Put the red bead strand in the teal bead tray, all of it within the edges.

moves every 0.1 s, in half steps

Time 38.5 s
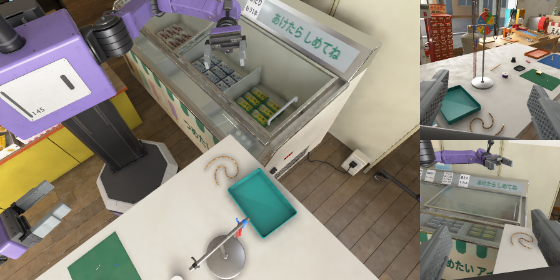C561 R403627290563507578576474441094e302584281 L500627384491507401401513510094e433629481

L500500500500500500460
L500502487502498501460
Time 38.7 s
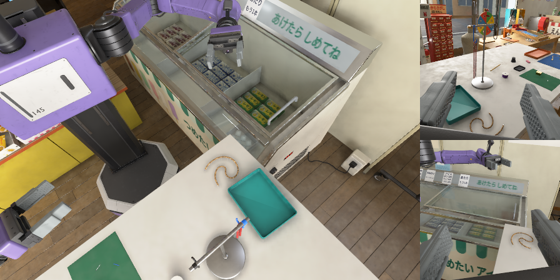C561 R403627290563507578576474441094e302584281 L500627384491507401401513510061e433629481

L501506466506494502468
L501514433514488505500
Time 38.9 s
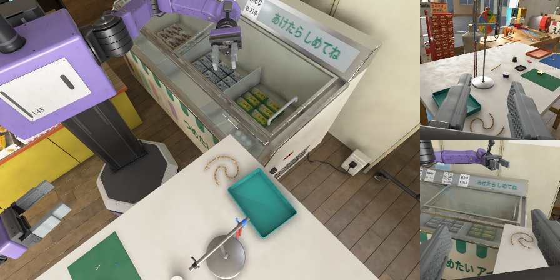C561 R403627290563507578576474441094e302584281 L500627382492509401401512509044e433629481

L501520403520482507500e539468492
L502526381523478510500
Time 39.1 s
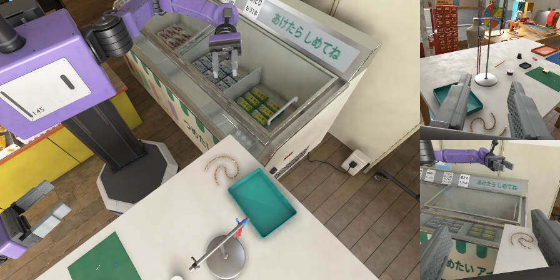C561 R403627290563507578576474441094e302584281 L501629374496514401401510505044e435628480

L502528368524476511500e571456479
L504528365527474511500
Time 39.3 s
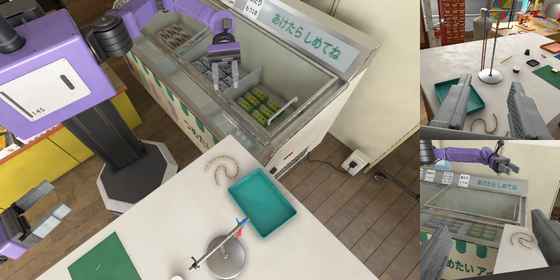C561 R403627290563507578576474441094e302584281 L501631364502521402400507499044e441624479

L503528364527472511500
L503526370526472509500
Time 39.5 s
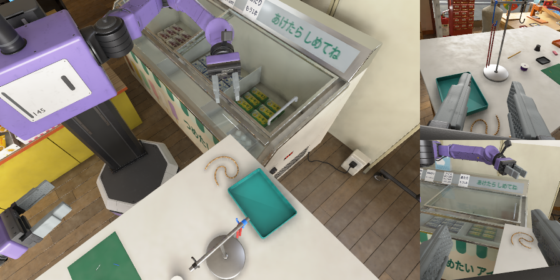C561 R403627290563507578576474441094e302585281 L502634353508529405400504493044e448619476

L500524377521476508500
L497522385520478507500e592414422
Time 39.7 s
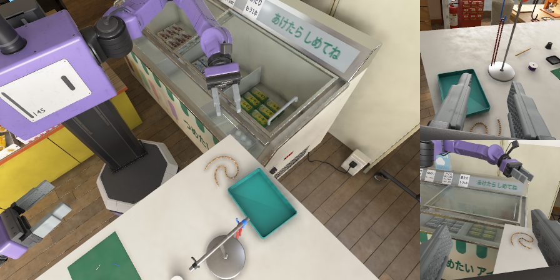C561 R403627290563507578576474441094e302585281 L502636344514535407401503486044e455611471

L495522391518480509500e588436414
L495520394517482508500e585474414
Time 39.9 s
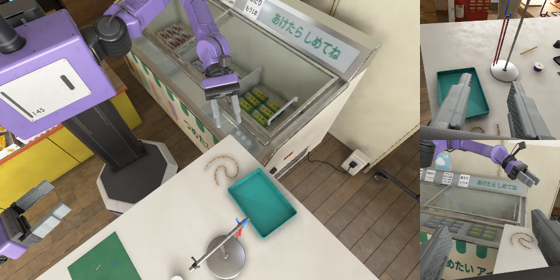C561 R403627290563507578576474441094e302584281 L502637338517539410402502483044e463605465

L497520395516480509500e585522411
L503520387518476509500e592570394
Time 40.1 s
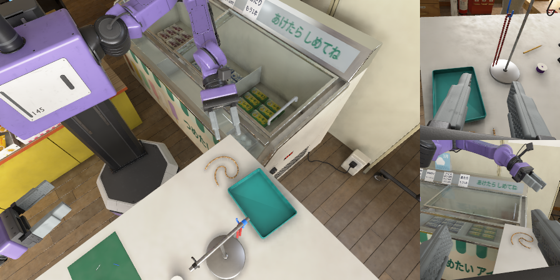C561 R403627290563507578576474441094e302584281 L501639327520545413402500478044e469605458

L507522378521472508500
L506522369524470508500
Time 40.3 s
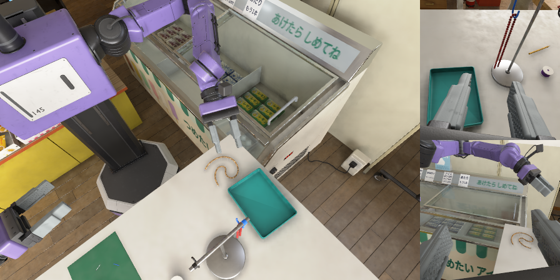C561 R403627290563507578576474441094e302584281 L502641318524551417404499472044e476612450

L504524365526470509500
L503524364526472509500
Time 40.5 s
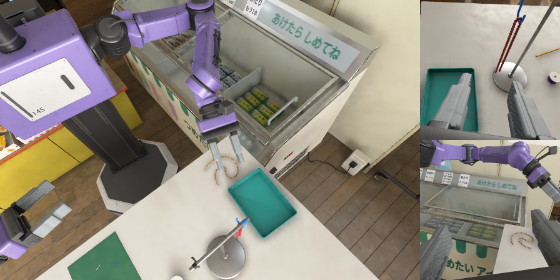C561 R403627290563507578576474441094e302584281 L502643308529557423407498464044e483620437

L499524366527472511500
L498524370526474509500
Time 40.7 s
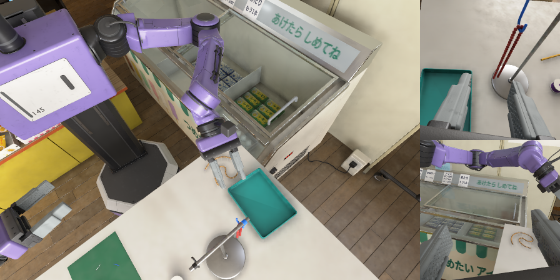C561 R403627290563507578576474441094e302584281 L503645297532563429409498458044e486625422

L495522381524476508500
L495518404520480507500
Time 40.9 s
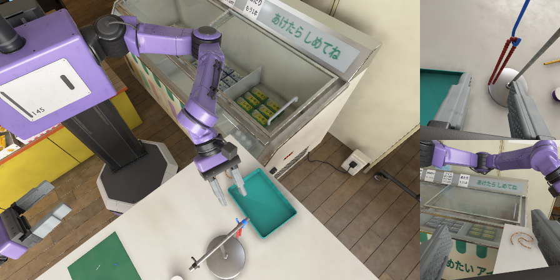C561 R403627290563507578576474441094e302584281 L502647288534568435412499452044e487627409

L495512431515484504500
L497506460509490502500
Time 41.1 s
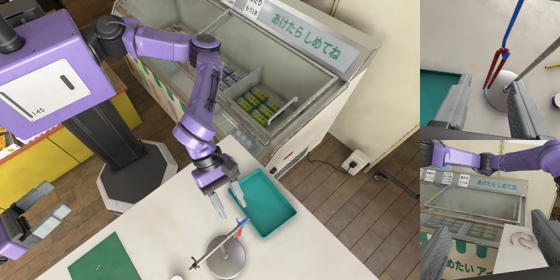C561 R403627290563507578576474441094e302584281 L502648282536571440414500449044e486627399

hold
hold
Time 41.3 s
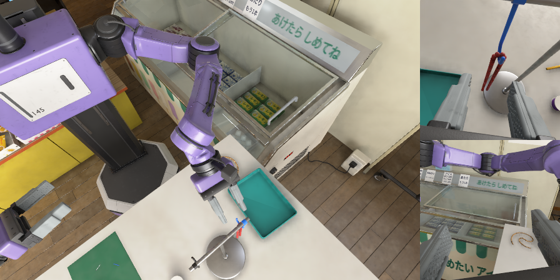C561 R403627290563507578576474441094e302584281 L502648281537572441415500448044e485626396

hold
hold
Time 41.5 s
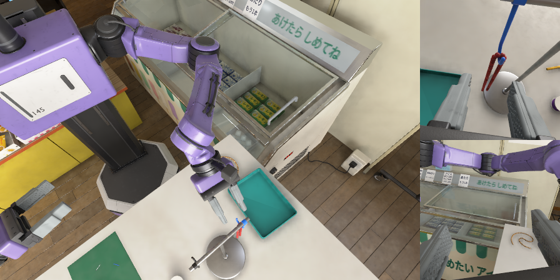C561 R403627290563507578576474441094e302584281 L502648281537572441415500447044e485626396

L504514491
L509530482
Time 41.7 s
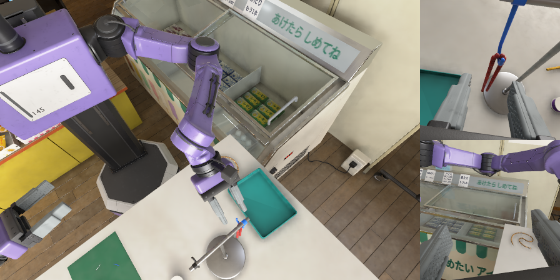C561 R403627290563507578576474441094e302584281 L502649280537572441415500447044e485626395

L513546472
L516554469
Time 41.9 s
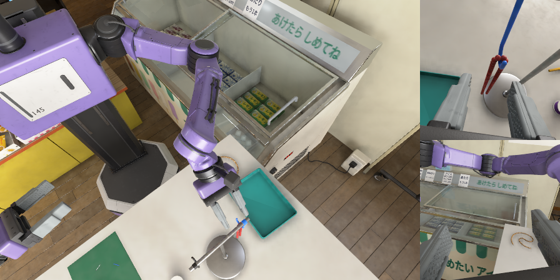C561 R403627290563507578576474441094e302584281 L503653278537572441415500447044e484628394

L513552470
L512546474
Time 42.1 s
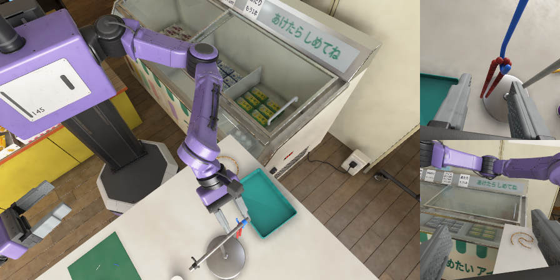C561 R403627290563507578576474441094e302584281 L505657276537572441415500447044e484629392

L506530482
hold
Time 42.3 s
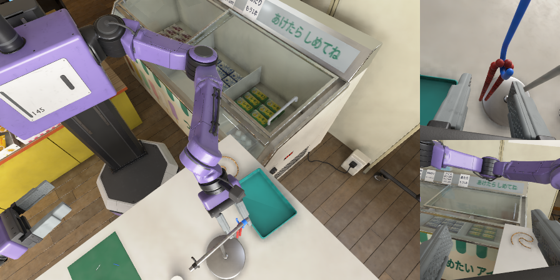C561 R403627290563507578576474441094e302584281 L505660274537572441415500447044e483630390

hold
hold
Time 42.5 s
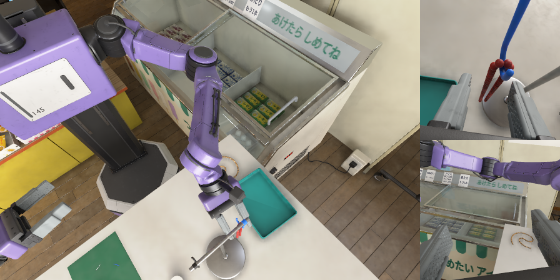C561 R403627290563507578576474441094e302584281 L505660274537572441415500447044e483631390

hold
L500500500500500500460
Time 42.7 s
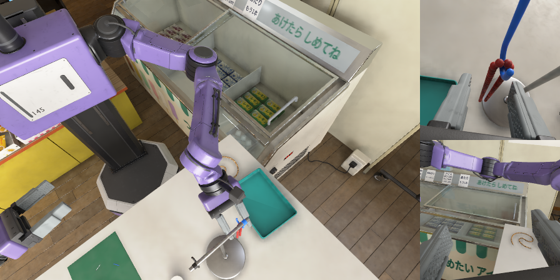C561 R403627290563507578576474441094e302584281 L505660274537572441415500447042e483631390

L500500500500500500460
L500500500500500500473
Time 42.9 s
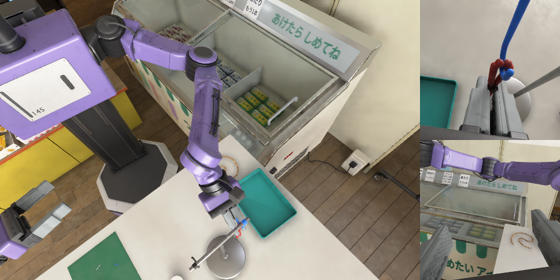C561 R403627290563507578576474441094e302584281 L505660274537572441415500447009e483631390

hold
L499496502
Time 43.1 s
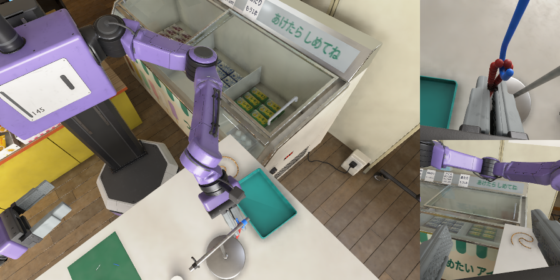C561 R403627290563507578576474441094e302584281 L505660274537572441415500448009e483631390

L492486511
L483472522
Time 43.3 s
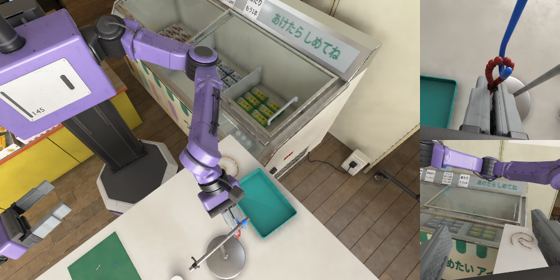C561 R403627290563507578576474441094e302584281 L505659275537572441415500448009e483630390

L476458532
L473446535
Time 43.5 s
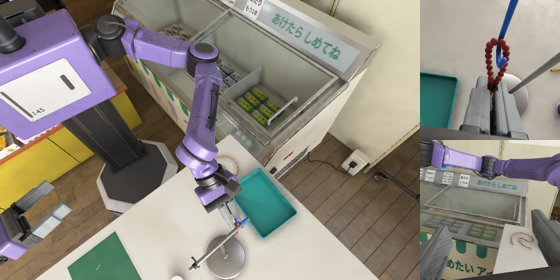C561 R403627290563507578576474441094e302584281 L503656277537572441415500447009e484629392

L479434527
L488426516
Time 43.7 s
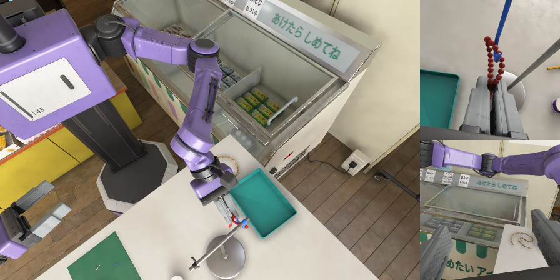C561 R403627290563507578576474441094e302584281 L501651280537572441415500448009e485627394

L495422506
L499420502e500474490
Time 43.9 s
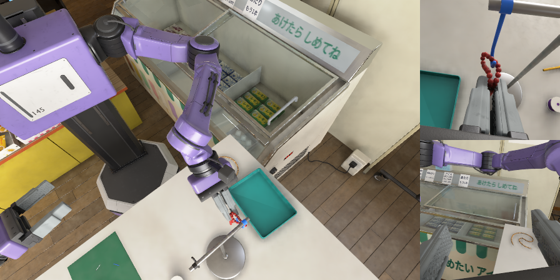C561 R403627290563507578576474441094e302584281 L501645280537572441415500447009e485625394

L499420502
L498422503
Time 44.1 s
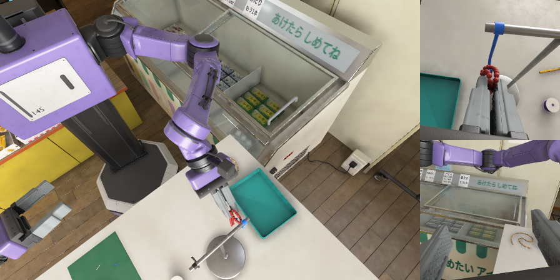C561 R403627290563507578576474441094e302584281 L501639280537572441415500448009e485623393

L498430503
L498442503
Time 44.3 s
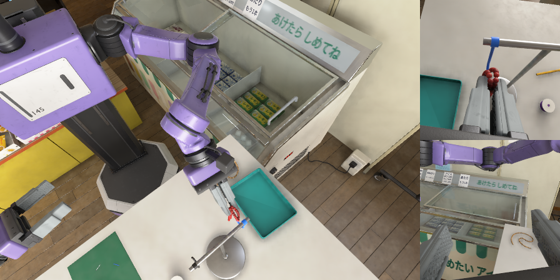C561 R403627290563507578576474441094e302584281 L501633280537572441415500447009e485620393

L499462502
hold
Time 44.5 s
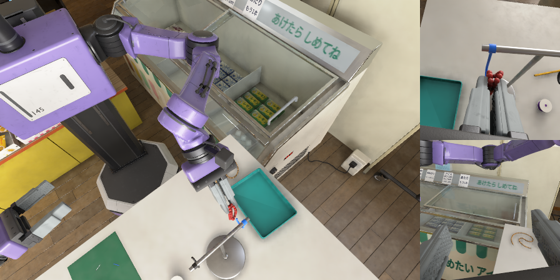C561 R403627290563507578576474441094e302584281 L500630280537572441415500448009e485619392

hold
hold
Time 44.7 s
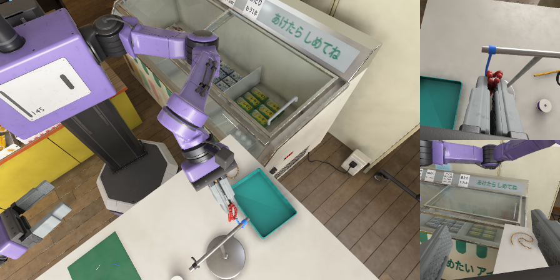C561 R403627290563507578576474441094e302584281 L500630280537572441415500448009e485618392

hold
hold
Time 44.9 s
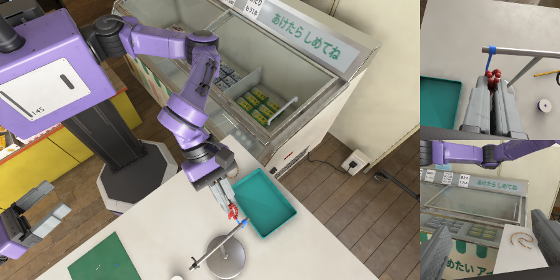C561 R403627290563507578576474441094e302584281 L500629280537572441415500447009e485618392

hold
hold
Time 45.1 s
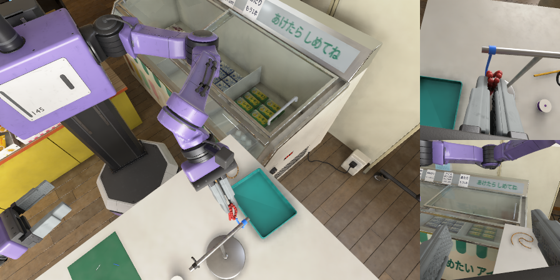C561 R403627290563507578576474441094e302584281 L500629280537572441415500447009e485618392

hold
hold
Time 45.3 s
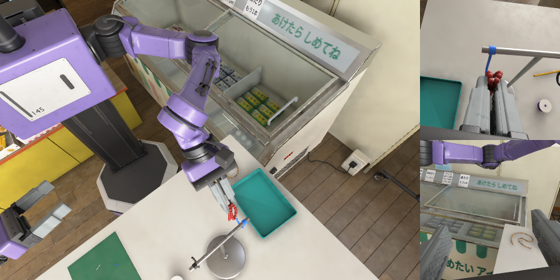C561 R403627290563507578576474441094e302584281 L500629280537572441415500447009e485618392

hold
hold
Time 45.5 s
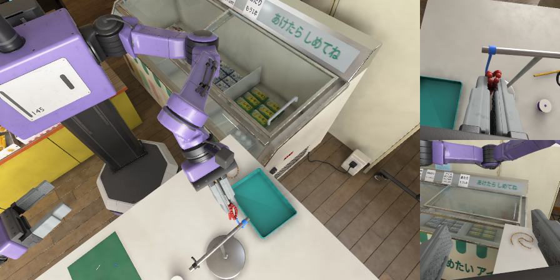C561 R403627290563507578576474441094e302584281 L500629280537572441415500447009e485618392

hold
hold
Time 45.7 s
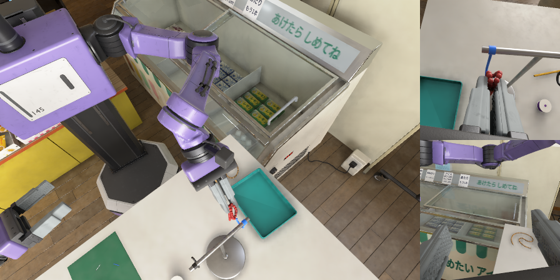C561 R403627290563507578576474441094e302584281 L500629280537572441415500447009e485618392

hold
hold
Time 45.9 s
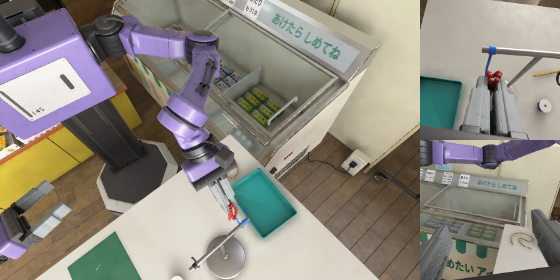C561 R403627290563507578576474441094e302584281 L500629280537572441415500447009e485618392

hold
hold
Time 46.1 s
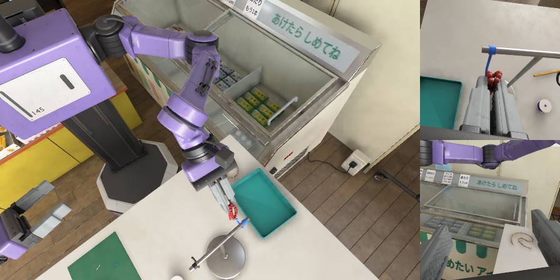C561 R403627290563507578576474441094e302584281 L500629280537572441415500447009e485618392

hold
hold
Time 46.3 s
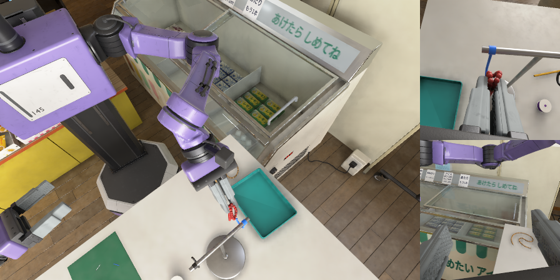C561 R403627290563507578576474441094e302584281 L500629280537572441415500447009e485618392

hold
hold
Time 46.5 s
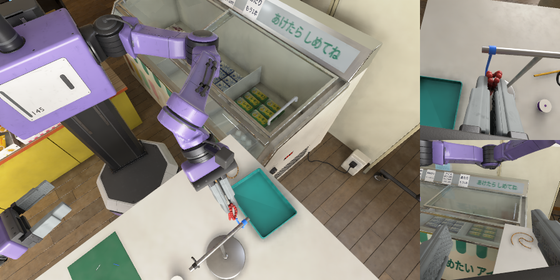C561 R403627290563507578576474441094e302584281 L500629280537572441415500447009e485618392

hold
hold
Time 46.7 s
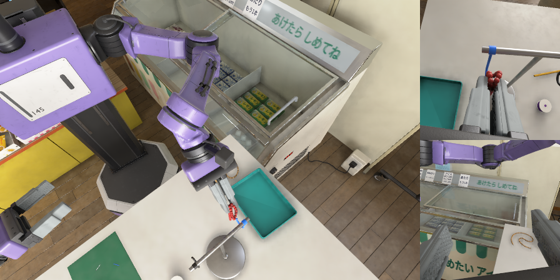C561 R403627290563507578576474441094e302584281 L500629280537572441415500447009e485618392

hold
hold
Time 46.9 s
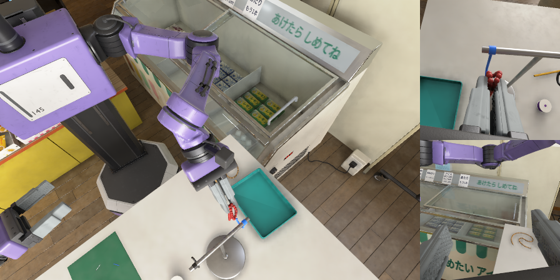C561 R403627290563507578576474441094e302584281 L500629280537572441415500447009e485618392

hold
hold
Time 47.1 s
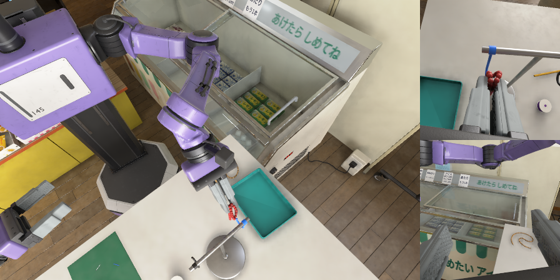C561 R403627290563507578576474441094e302584281 L500629280537572441415500447009e485618392

hold
hold
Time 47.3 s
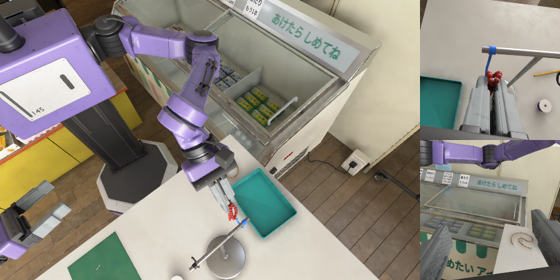C561 R403627290563507578576474441094e302584281 L500629280537572441415500447009e485618392

hold
hold
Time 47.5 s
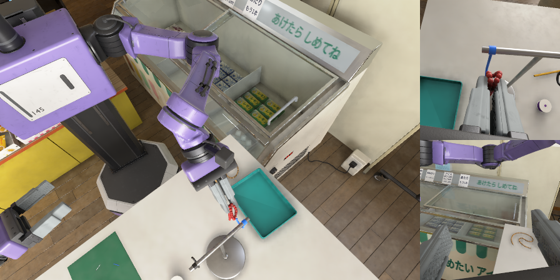C561 R403627290563507578576474441094e302584281 L500629280537572441415500447009e485618392

hold
hold
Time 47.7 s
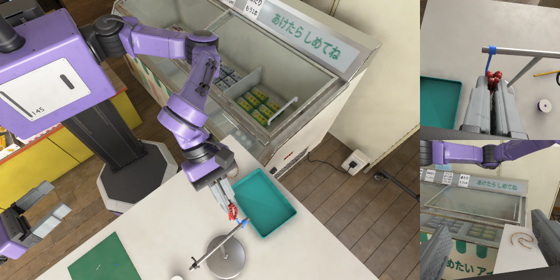C561 R403627290563507578576474441094e302584281 L500629280537572441415500447009e485618392

hold
hold
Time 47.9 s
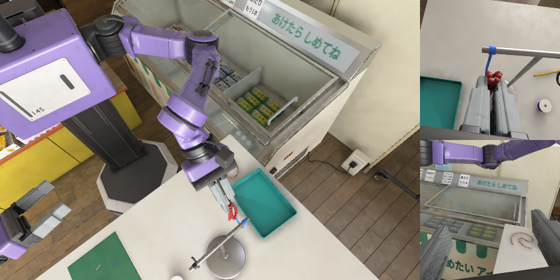C561 R403627290563507578576474441094e302584281 L500629280537572441415500447009e485618392

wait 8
L511504516502500501500
L524510531
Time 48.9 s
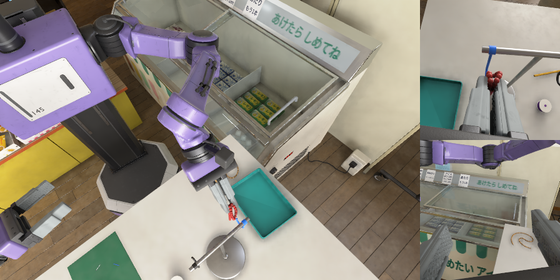C561 R403627290563507578576474441094e302584281 L501630281537572441415500448009e485618392

L542522547503500502500
L556538555505500504500
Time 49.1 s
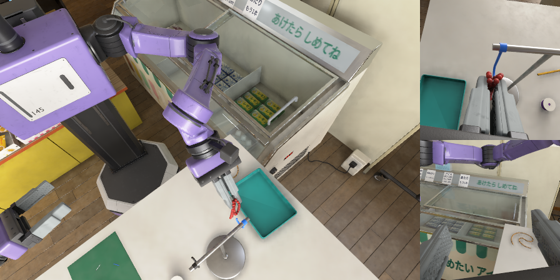C561 R403627290563507578576474441094e302584281 L503631284536572441415500448009e486619395

L568560549506500505500
L575580540506498505500
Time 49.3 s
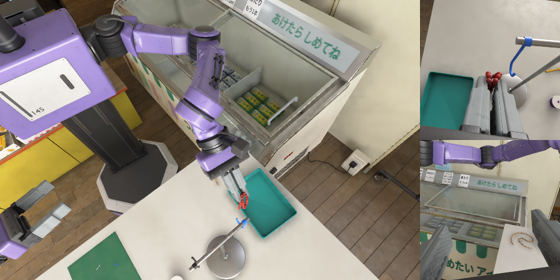C561 R403627290563507578576474441094e302584281 L508634288535574442415500448009e486620400

L578596529506498505500
L577604524508498503500e499536514
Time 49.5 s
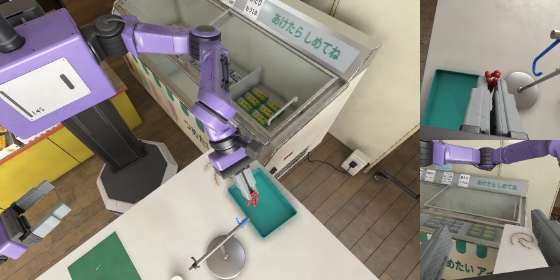C561 R403627290563507578576474441094e302584281 L514641291534575444415500447009e487622402

L577606521508500503500
L574608521
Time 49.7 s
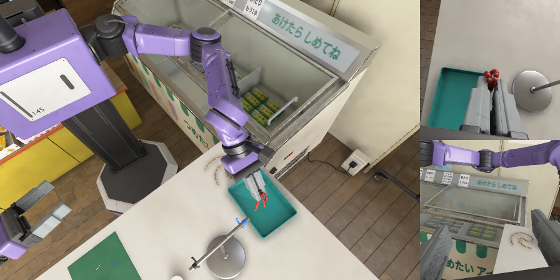C561 R403627290563507578576474441094e302584281 L520650292534577446415500447009e486625403

L563608523505500504500
L546612525
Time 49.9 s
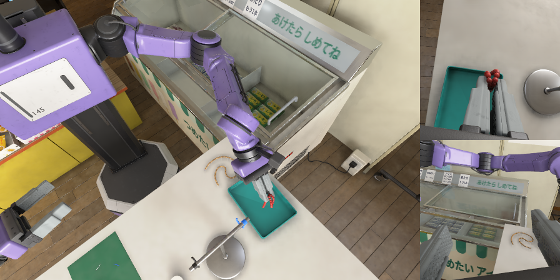C561 R403627290563507578576474441094e302584281 L525656293533578446415500448009e486627403

L525612527
L507612528
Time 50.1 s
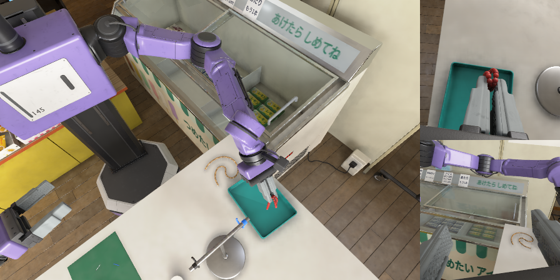C561 R403627290563507578576474441094e302584281 L529667296532579447415500448009e486630405

L491608531
L482604534
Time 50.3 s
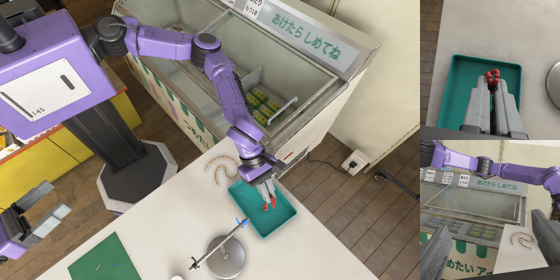C561 R403627290563507578576474441094e302584281 L529676298532579447415500447009e485632407

L475594539e494528541
L471586545e495524544
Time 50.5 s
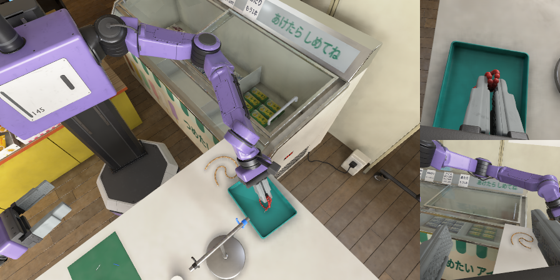C561 R403627290563507578576474441094e302584281 L527683301532579447415500447009e485634410

L468576549e494520548
L468568549
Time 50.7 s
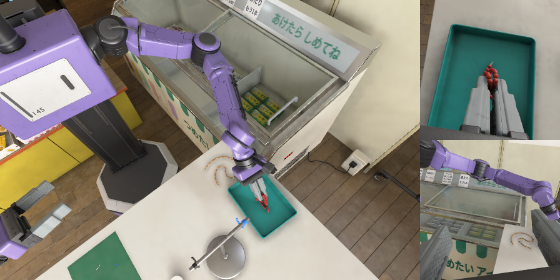C561 R403627290563507578576474441094e302584281 L524690304532579447415500447009e485636414

L473556542
L479542534
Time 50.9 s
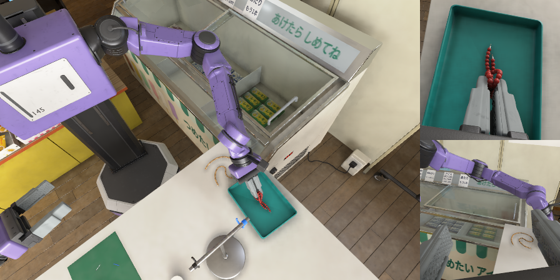C561 R403627290563507578576474441094e302584281 L522695308532578447415500447009e484637417

L486526519502500501500
hold
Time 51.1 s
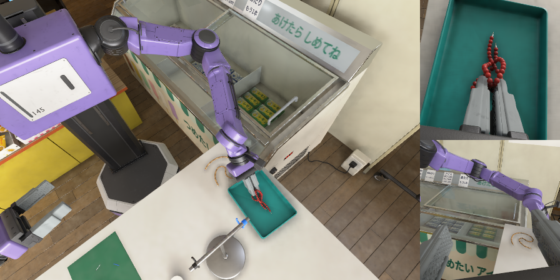C561 R403627290563507578576474441094e302584281 L521697310532579447415500447009e484637419

hold
L499502502
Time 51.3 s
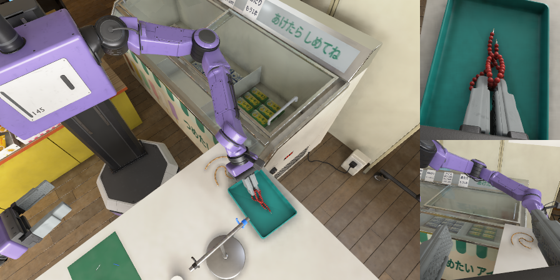C561 R403627290563507578576474441094e302584281 L520698310532579448415500448009e484637419

hold
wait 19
L500500500500500500540
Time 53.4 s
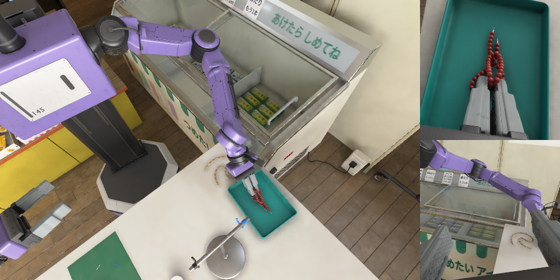C561 R403627290563507578576474441094e302584281 L520698310532579448415500448009e484637419

L500500500500500500540
L500500500500500500538
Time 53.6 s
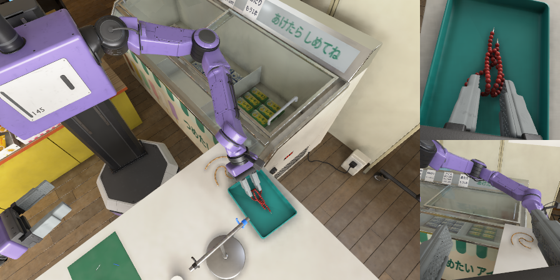C561 R403627290563507578576474441094e302584281 L520698310532579448415500448042e484637419

hold
hold
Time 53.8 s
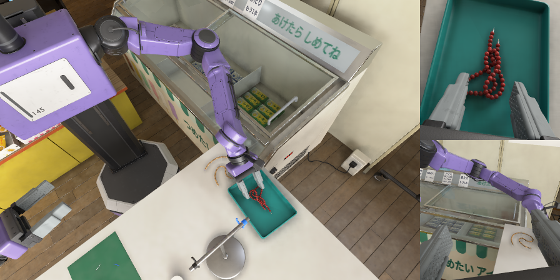C561 R403627290563507578576474441094e302584281 L520698310532579448415500448050e484637419

hold
L495492506
L490478517
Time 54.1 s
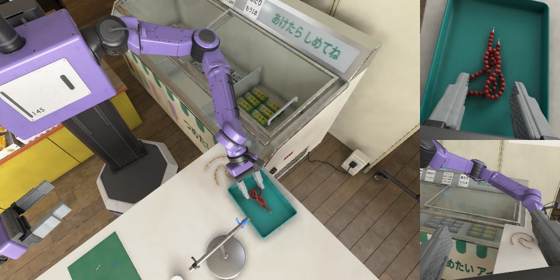C561 R403627290563507578576474441094e302584281 L520698311532579448415500448050e484637419

L484454528
L480426533
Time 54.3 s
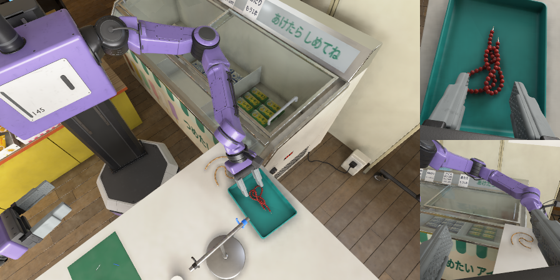C561 R403627290563507578576474441094e302584281 L519695312532579448415500448050e484635422

L479406534
L479394532
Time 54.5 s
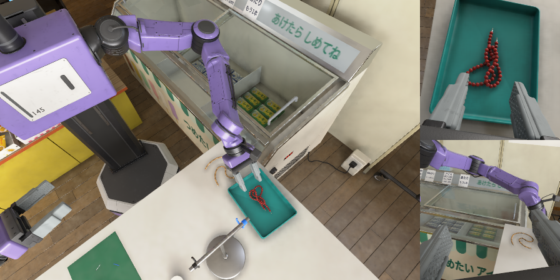C561 R403627290563507578576474441094e302584281 L518689315532579448415500447050e484632425

L481400528
L486416522500500500500
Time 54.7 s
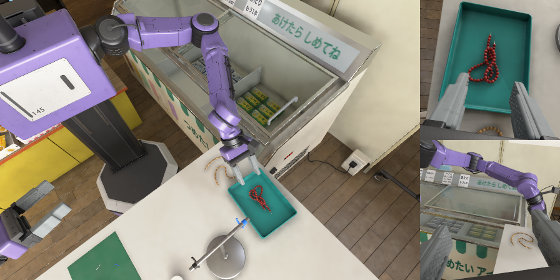C561 R403627290563507578576474441094e302584281 L516680317532579448415500447050e484628429

L491442516
hold
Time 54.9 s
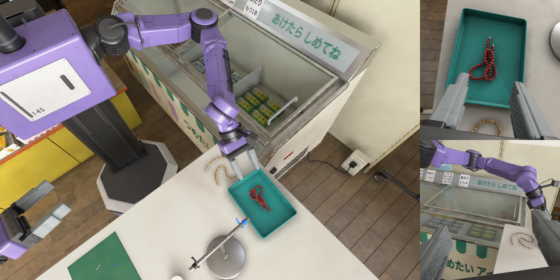C561 R403627290563507578576474441094e302584281 L515675319532579447415500447050e484626431

hold
L499494502
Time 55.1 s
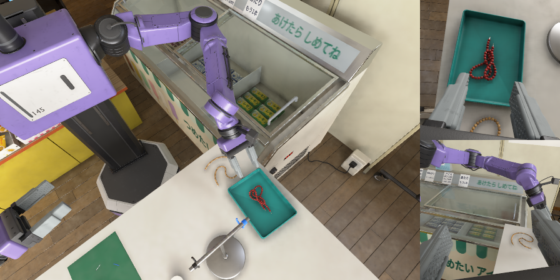C561 R403627290563507578576474441094e302584281 L515673319532579448415500447050e484625431

hold
hold
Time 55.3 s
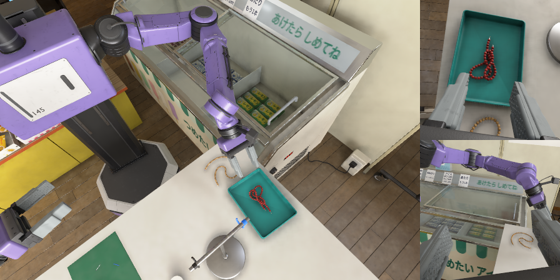C561 R403627290563507578576474441094e302584281 L515673319532579448415500447050e484625431

hold
hold
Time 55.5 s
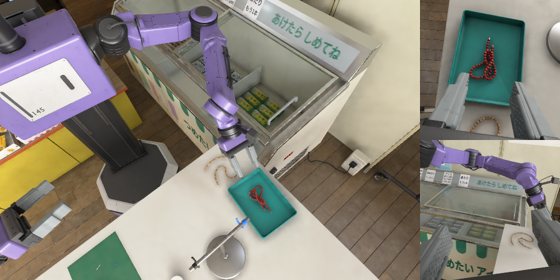C561 R403627290563507578576474441094e302584281 L515673320532579448415500447050e484625431

hold
hold
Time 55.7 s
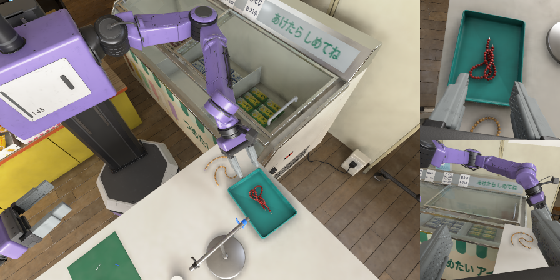C561 R403627290563507578576474441094e302584281 L515673319532579448415500447050e484625431

hold
hold
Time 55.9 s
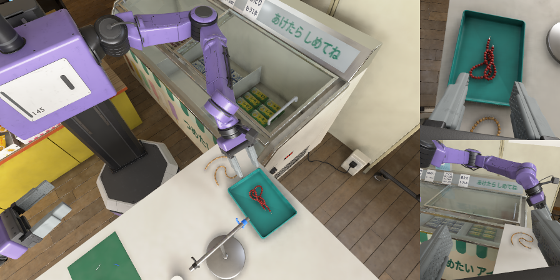C561 R403627290563507578576474441094e302584281 L515673320532579448415500447050e484625431

hold
hold
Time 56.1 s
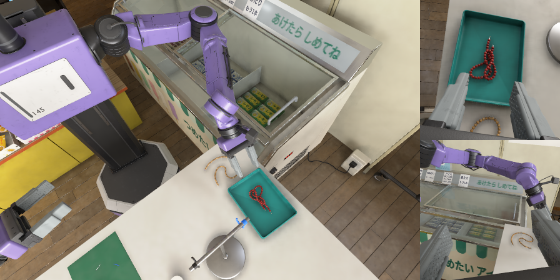C561 R403627290563507578576474441094e302584281 L515673320532579448415500447050e484625431

done
